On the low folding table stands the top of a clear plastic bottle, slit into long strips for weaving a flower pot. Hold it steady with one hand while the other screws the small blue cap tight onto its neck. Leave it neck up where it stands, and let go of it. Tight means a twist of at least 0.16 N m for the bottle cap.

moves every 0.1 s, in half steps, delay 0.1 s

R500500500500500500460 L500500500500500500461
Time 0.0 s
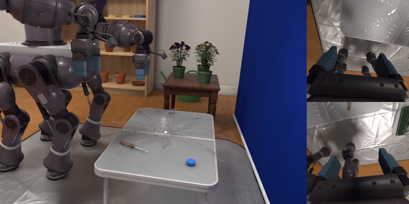C517 R446539452501600500481500402094e372470412 L488559535501600500480500402094e421500589

R510504497500500500460 L504500498500506500500
R527508492500500498460 L510502497500512498500
R557518480500502498500 L525506492498528494500
R592530466498504496460 L539510489497546492500
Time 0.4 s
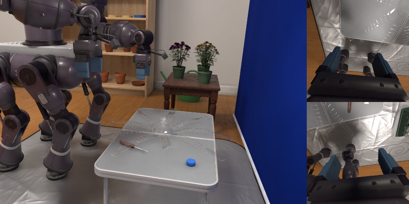C517 R451541450502600500481500402077e376472412 L490559534502600499471500404064e424500590

R617538458498504496473 L551510483495560490500
R623540456498504494500 L553510481493562491500
R623538456 L551508481493562491500
R623538456498502494500 L551510481491562491500
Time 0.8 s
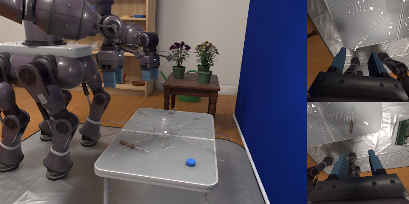C517 R475548442504600499478500402050e394478415 L500561531507600493435500424055e437500595

R625538456498504494500 L549512481491562491500
R623540456498504494500 L547514481490562493500
R625538456498504494500 L547514481488562495500
R623540454498504494500 L547518481488562497500
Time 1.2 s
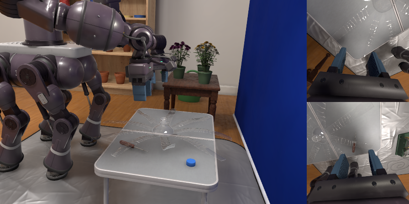C517 R500556433508600498476500403050e415482420 L510564527507598484409500458055e451497597

R617538458498504494500 L543518483488560497500
R609540461498502494500 L539518485488556497500
R597538464498502494500 L533520488490550499500
R576536471498502496500 L525518490492542499500
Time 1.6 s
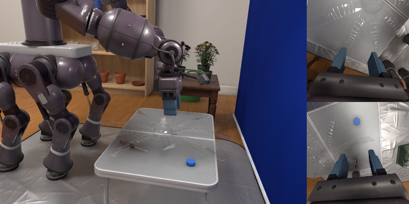C517 R522564426511599498474501403050e438480430 L518568524501597475400500496055e463493596

R556534478498502498500 L519516491494534500500
R545532483498502498500 L514514495494528500500
R535526486498502496500 L510512495496520500500
R525522492 L506510498498514502500
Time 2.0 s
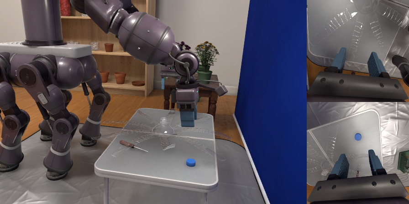C517 R532570422513599497473501404050e456475440 L522571523496596472401500517055e469490593

R513518493 L502506498498510502500
R512512497498500500500 L504504498498508500500
R502506498
hold
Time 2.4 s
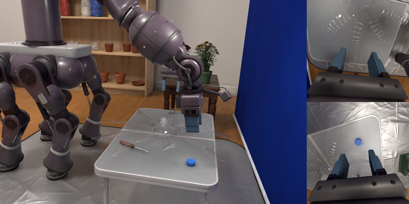C517 R534573421514599496472500404050e468469448 L522572522494596471402500522055e470490591

hold
hold
hold
hold
R498508502e490512493 L498506502
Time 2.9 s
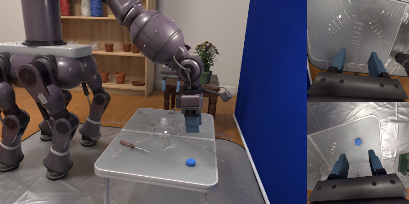C517 R534573421513599496472500404050e468469448 L522572522494596471402500522055e470490591

R490530503502500502500e464550476 L490526501500500502500e500522504
R482554503502500504500e441590460 L484548503502500504500e499548510
R484570501e446604462 L486564503502500504500e501566512
R498566500500500502500e468592474 L498562502500500502500e505566512
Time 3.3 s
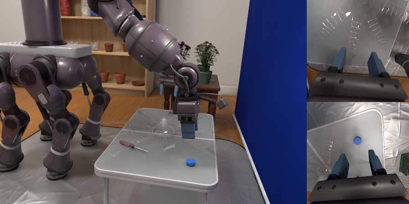C517 R531583422511599497472500404050e460483442 L519581523491596472402497522055e470498593

R504550500e473580478 L504548500e507560513
R504542498e471578478 L502542498e507558514
R504538498500500498500e469574478 L506536498500500498500e509556517
R510530499498500496500e479566485 L510534499e511552515
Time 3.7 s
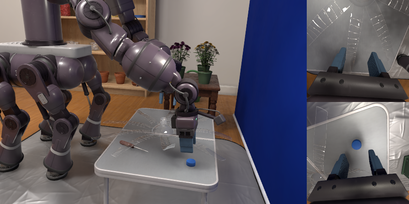C517 R531592422511599497472500404050e455499438 L519590523491595472402497522055e471510595

R514522497498500496500e481560487 L514526497498500496500e511548515
R516506497e485548489 L516510497e513536515
R512496497500500498500 L512498497500500496500
L508494499500500498500
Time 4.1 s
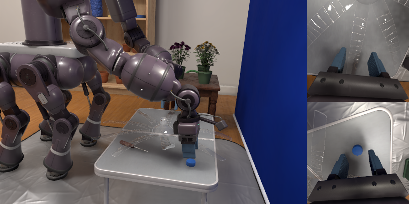C517 R534594421513599496472500404050e452508436 L522593523493596471402500522055e473517598

R500498500500500498500
R496508502
hold
R500504500 L498504500
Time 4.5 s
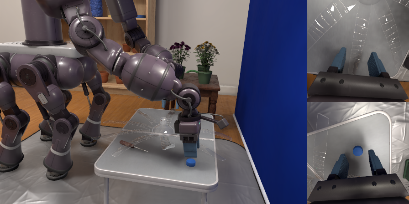C517 R534594421514599496472500404050e452508436 L522593522493596471402500522055e474517598

R500516502502500504500 L498514500
R500530502501500508500 L498528500
R500542502503500512500 L498538500
R498548500503500512500 L498542500
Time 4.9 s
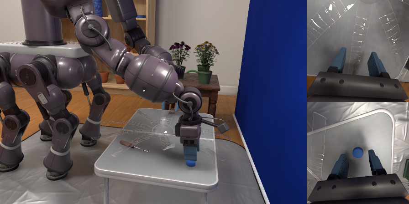C517 R534599421509600497472500404050e459506439 L522598522493596471402500522055e474517596

R500538500503500510500 L500534500
R498524500 L500524500
R498510502 L500512502
R496506500500500502500
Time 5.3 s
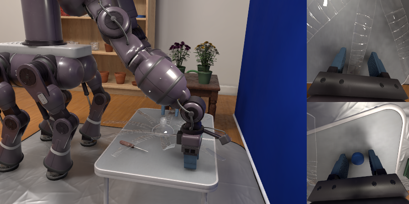C517 R534605422505600499472500404050e471500444 L522603522493595471402500522055e474517592

R500500500
R502498500500500500460 L500500500500500500472
R496502500500500500460
R500502498500500500460
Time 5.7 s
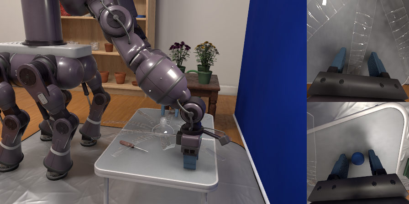C517 R534605422504600499472500404050e472500445 L522603522493596471402500522055e474517592

R500500500
R500498500500500500460
R498500500500500500466
R500500500
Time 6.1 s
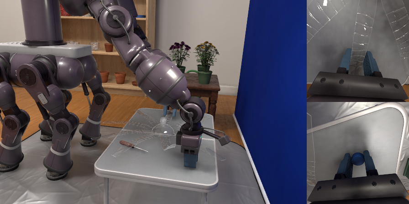C517 R534605422504600499472500404030e472500445 L522603522493596471402500522032e474517592

hold
hold
hold
R502486500
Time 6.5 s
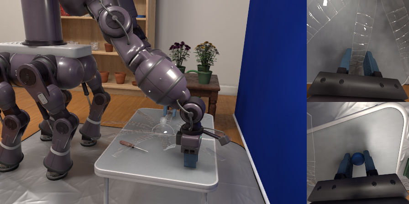C517 R534605422504600499472500404030e471500444 L522603522493596471402500522032e474517592

R502470500
R498462500
R498458502500492500500
R498450504500470500500
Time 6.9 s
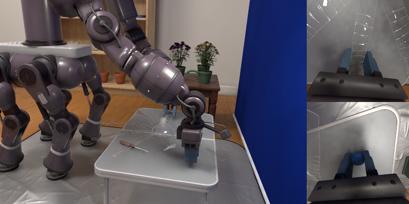C517 R534598422504600499474500404030e460505439 L522603523493595471402500522032e474517592

R495440510500444500500
R490432527500420500500
R481432549502404502500
R473448572502396502500
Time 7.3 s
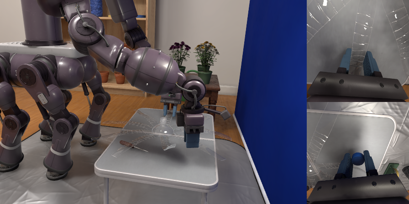C517 R533586425505600500514499401030e452506433 L522603522493595471402500522032e474517592

R466470588502394502500
R464490596502394500500
R464498596502394500500
R464504596502394500500
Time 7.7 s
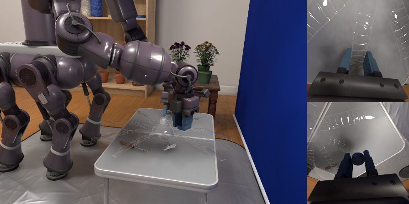C517 R525581444503600503581500442030e443506427 L522603522493596471402500522032e474517592

R464504596500394500500
R464502596500396500500
R464502596500396500500
R464502594502396502500
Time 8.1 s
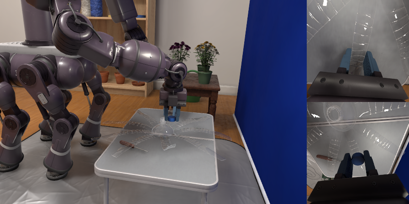C517 R519581461501600503600499502030e444506426 L522603522493596471402500522032e474517592

R466502590502400502500
R469500582502408500500
R473502570502422500500
R481502549500446500500
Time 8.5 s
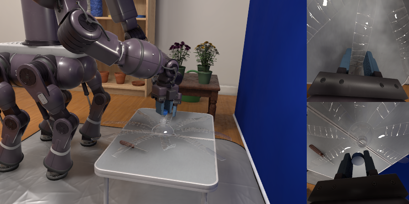C517 R512581478498600503577500564030e448505427 L522603522493596471402500522032e474517592

R490500529500468500500
R495500512500486500500
R498500504
hold
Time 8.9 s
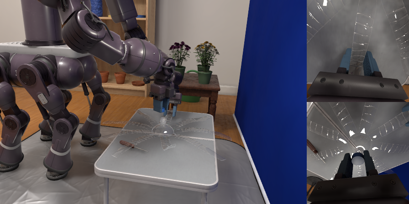C517 R510582484497600502562500578030e451504428 L522603522493596471402500522032e474517592

hold
R508514497
R516526493
R516532493
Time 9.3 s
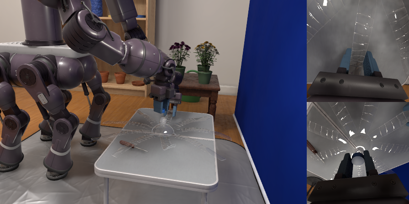C517 R511584483497600502562500578030e452505430 L522603523493596471402500522032e474517592

R510526497
R504520498
R502514500
R500510500
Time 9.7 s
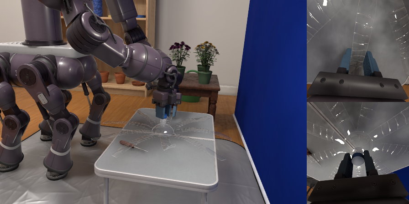C517 R513589483497600502562500578030e453506432 L522603522493596471402500522032e474517592

R500508500
R500508500
R500508500
hold
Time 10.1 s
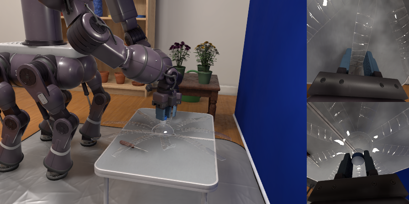C517 R513590483497600502562500578030e453506433 L522603522493596471402500522032e474517592

R500502500
hold
hold
R500502500500522500500
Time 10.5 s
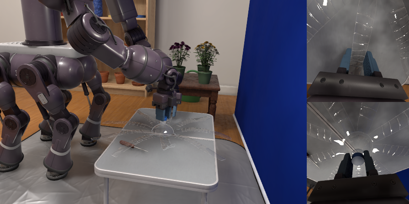C517 R513590483497600502563500578030e453506433 L522603522493596471402500522032e474517592

R500502500500548500500
R500502500500578500500
R500502500500600502500
R500502502500614502500
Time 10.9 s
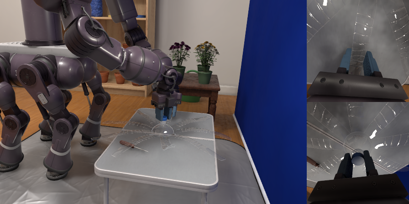C517 R513590483499600504591500541030e448510436 L522603522493596471402500522032e474517592

R502502500500616500500
R502502500498616500500
R502502500498616500500
R502502500500616500500
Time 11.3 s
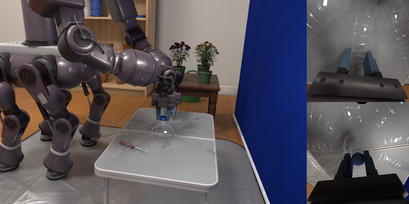C517 R513591483502600504593500463030e439515443 L522603522493596471402500522032e474517592

R500502500500616500500
R500502500500616502500
R500502500500614502500
R500502500500610500500e483512543
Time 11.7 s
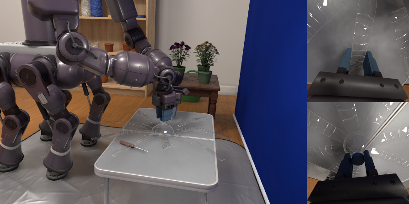C517 R513591482504600502538500408030e433520454 L522603522493596471403500522032e474517592

R500502500500604500500e495504518
R500502498500602500500e504500502
R500502498500604502500e504500502
R500502500500606502500e504500502
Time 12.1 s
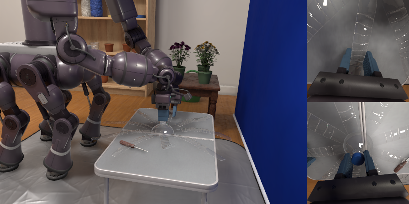C517 R513591482504600499467500405030e432520457 L522603523493596471403500522032e474516592

R500502500500606500500e506500500
R500502500498604500500e506498498
R500502500500604500500e506498502 L500500500
R500502500500604500500e506500504
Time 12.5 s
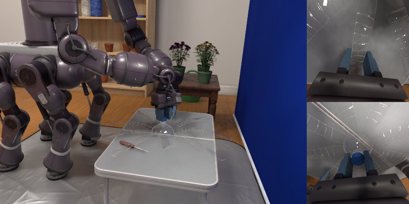C517 R513591482502600497418500443030e433520457 L522603523493596471402500522032e474517592

R498502500500606500500e506500502
R498502500498606502500e506500502
R498502500500606502500e506498500
R498502502500604500500e504500504
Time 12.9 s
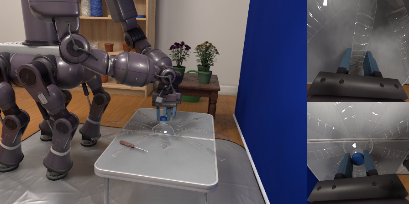C517 R513591482499600496402500521030e434520458 L522603523493596471402500522032e474517592

R498502500500592500500e504498502
R500502502500574502513e504500502
R500502500500546502500
R500502500500520500500
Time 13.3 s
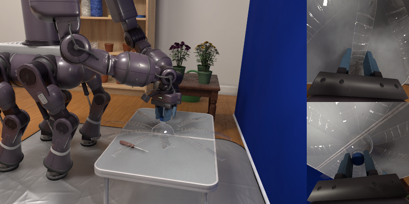C517 R513591482498600497424500565030e434520458 L522603523493596471402500522032e474516592

hold
hold
R502500500500478500500
R502500500500448500500
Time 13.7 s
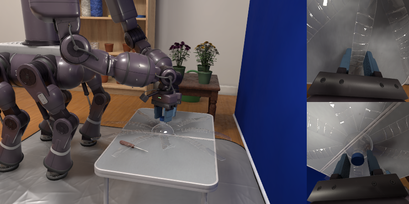C517 R513591482498600497424500565043e434520458 L522603522493595471402500522032e474517592

R502500498500414500500e519486453
R500500500502390500500
R500500500502378500500e530476436
R500500502502374500500
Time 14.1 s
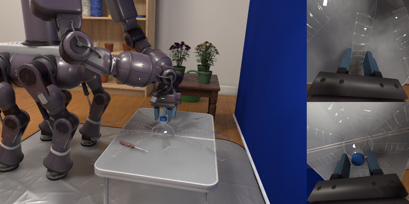C517 R513591482500600496400500502043e438517448 L522603523493596471402500522032e474517592

R500500500502374500500
R500500500502374502500e537470448
R500500500502374502500
R502500498502374502500
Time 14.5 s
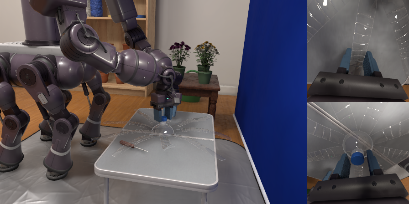C517 R513591482502600497426500432043e444513440 L522603522493596471402500522032e474517592

R500500500502374502500e543464463
R500498500502374500500
R500500500502374502500
R498500500502374502500
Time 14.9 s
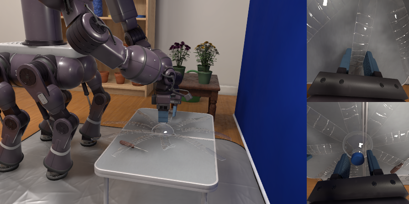C517 R513591482502600500515500401043e454504431 L522603523493596471402500522032e474517592

R502500500500374502500e549464481
R498500500500372500500
R500500502500372500500
R498500500500374502500
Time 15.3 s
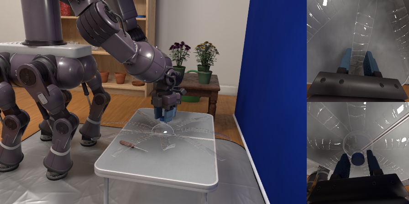C517 R513592482501600501586499449043e463498428 L522603522493596471402500522032e474517592

R500498500500374502500e546464499
R500500498500374500500
R502500498500374500500
R498502500500374500500
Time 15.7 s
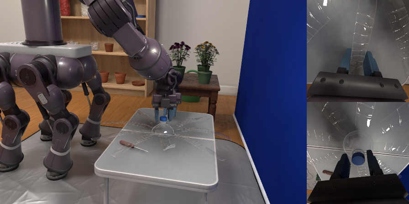C517 R513591482500600501595500532043e471491428 L522603523493596471402500522032e474516592

R500500500500374500500e542468507
R500498500500374500500
R502498500500390500500
R500500500500414500500
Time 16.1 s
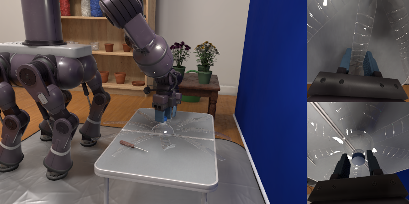C517 R513591482500600500539500592043e479485430 L522603523493596471402500522032e474516592

R500500500500448500500
hold
hold
hold
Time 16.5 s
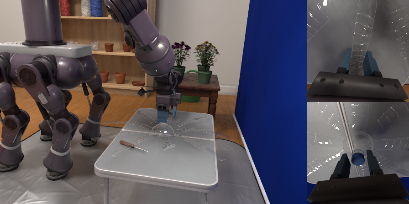C517 R513591483500600500517500599043e480484430 L522603522493596471402500522032e474516592

R500500498500500500460
R500500498500500500460
R498500500500500500460
R500500502500500500465
hold
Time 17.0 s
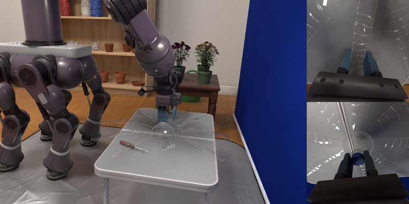C517 R513591482500600500517500599029e480484430 L522603522493596471403500522032e474516592

R500500500
R500500500500508500500
R500500500500528500500
R500500500500554500500
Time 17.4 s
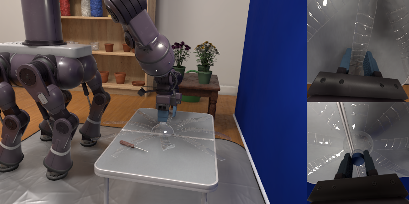C517 R513591483500600500520500598029e480484430 L522603522493596471403500522032e474516592

R500502500500584500500e478518493
R500502500500606500500
R500502500498616500500
R500500500500618500500
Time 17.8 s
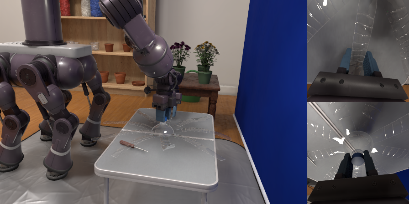C517 R513591482500600500572500569029e474489429 L522603522493595471402500522032e474517592

R500502500500618500500e466528498
R500502500498618500500
R500500500498618500500
R498500500498618500500
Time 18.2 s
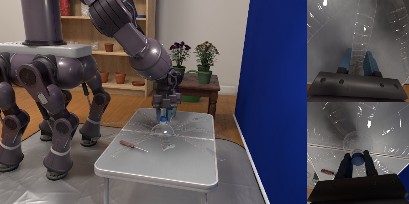C517 R513592483500600500600500495029e467495428 L522603522493595471403500522032e474517592

R500502500498620500500
R500502500498620500500e465528510
R500502500500618500500
R500502500500618500500
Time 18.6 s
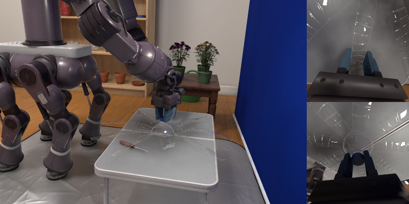C517 R513592483500600500564500423029e460501430 L522603522493596471403500522032e474517592

R500502500498618500500
R500502500498618500500e462530522
R500502500500618500500
R500502500500618502500
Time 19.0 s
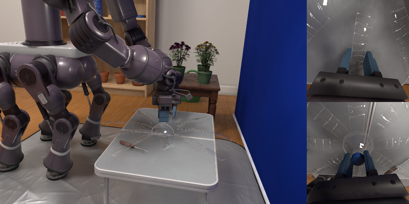C517 R513592482501600500489500401029e451507434 L522603522493596471403500522032e474517592

R498502500500618502500
R500502502500618502500e464528534
R500502502498618500500
R500500502498616502500
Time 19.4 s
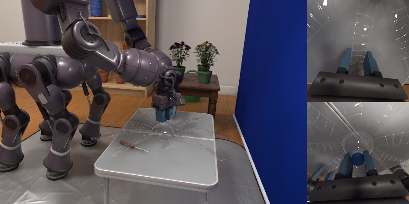C517 R513592482500600500420501440029e444513441 L522603522493596471403500522032e474517592

R500502502500606500500e469522540
R500502500500588500500
R500502500500562500500
R500500500500538502500
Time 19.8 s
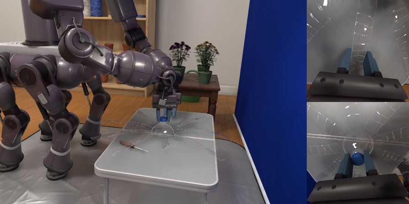C517 R513592482500600500400500504029e438517448 L522603523493596471403500523032e474516592

R500500500500518502500
R502500500500508500500
hold
hold
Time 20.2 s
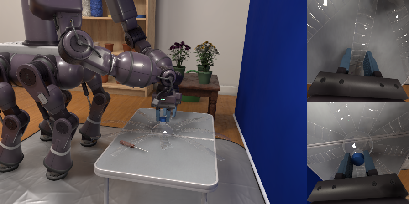C517 R513592482500600500401500515029e438517449 L522603522493596471403500523032e474516592

R500500500500500500500 L500500500500500500500
hold
hold
hold
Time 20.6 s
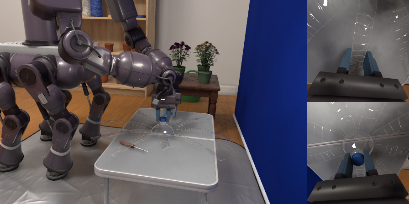C517 R513592482500600500401500514029e438517448 L522603522493596471403500523032e474516592

hold
R500500500500510500500
R500500500500520500500
R500500500500518500500
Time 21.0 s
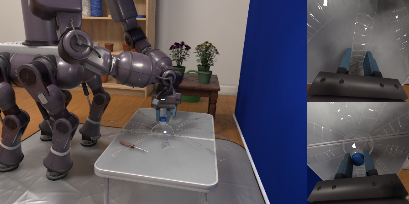C517 R513592482500600500402500517030e437517449 L522603522493596471403500523032e474516592

R500500500500498500500 L500500500500500500500
hold
hold
hold
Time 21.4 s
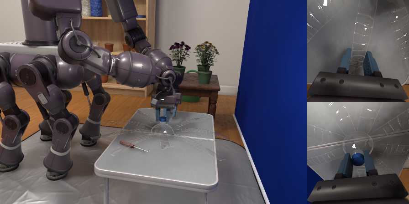C517 R513592482500600500402500519029e437518449 L522603522493596471403500523032e474516592

hold
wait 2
R500500500500498500526 L500500500500500500523
hold
hold
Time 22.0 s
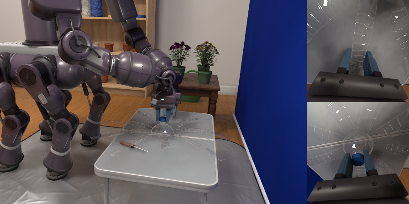C517 R513592482500600500402500519029e437518449 L522603522493596471403500523032e474516592

hold
hold
hold
hold
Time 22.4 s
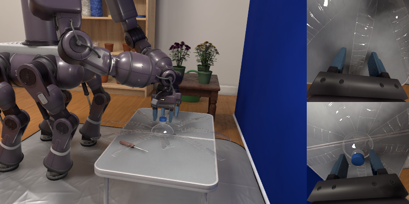C517 R513592482500600500402500518055e437517449 L522603522493596471403500523055e474516592

hold
R500494500 L500494500
R500480500 L500480500
R494454500 L502454506
R484424499 L505424514
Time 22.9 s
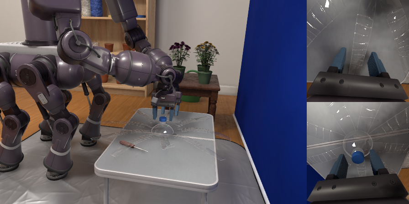C517 R512588482500600500402500518055e436517448 L522599523493596471403500523055e474517595

R474406498e468494464 L508406525
R468410498e470494464 L510408531
R470428496 L508428531
R476452498 L505452522
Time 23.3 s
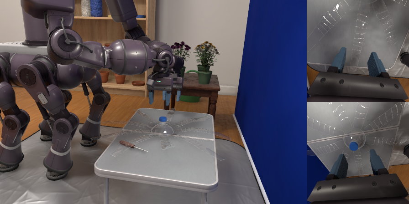C517 R507571482501600500402501518055e430517441 L523581528493596471403500523055e473515607

R486472499 L503472512
R492490499 L502488504
hold
L500500500
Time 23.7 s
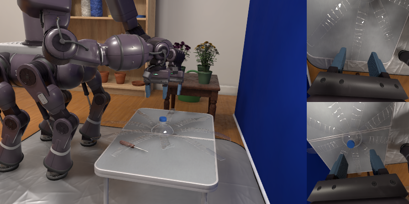C517 R505567481500600500402500518055e428516440 L524578530493596471403500523055e474515609

hold
hold
hold
hold
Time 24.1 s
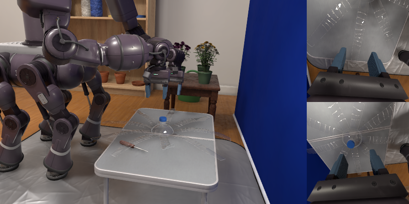C517 R505567481500600500402500518055e428516440 L524578530493595471403500523055e474515609

hold
hold
hold
hold
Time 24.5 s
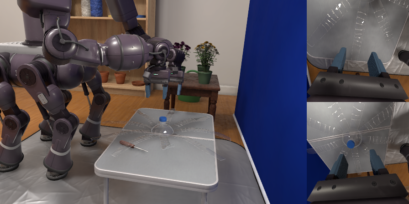C517 R505567481500600500402500518055e428516440 L524578530493595471403500523055e474515609

done
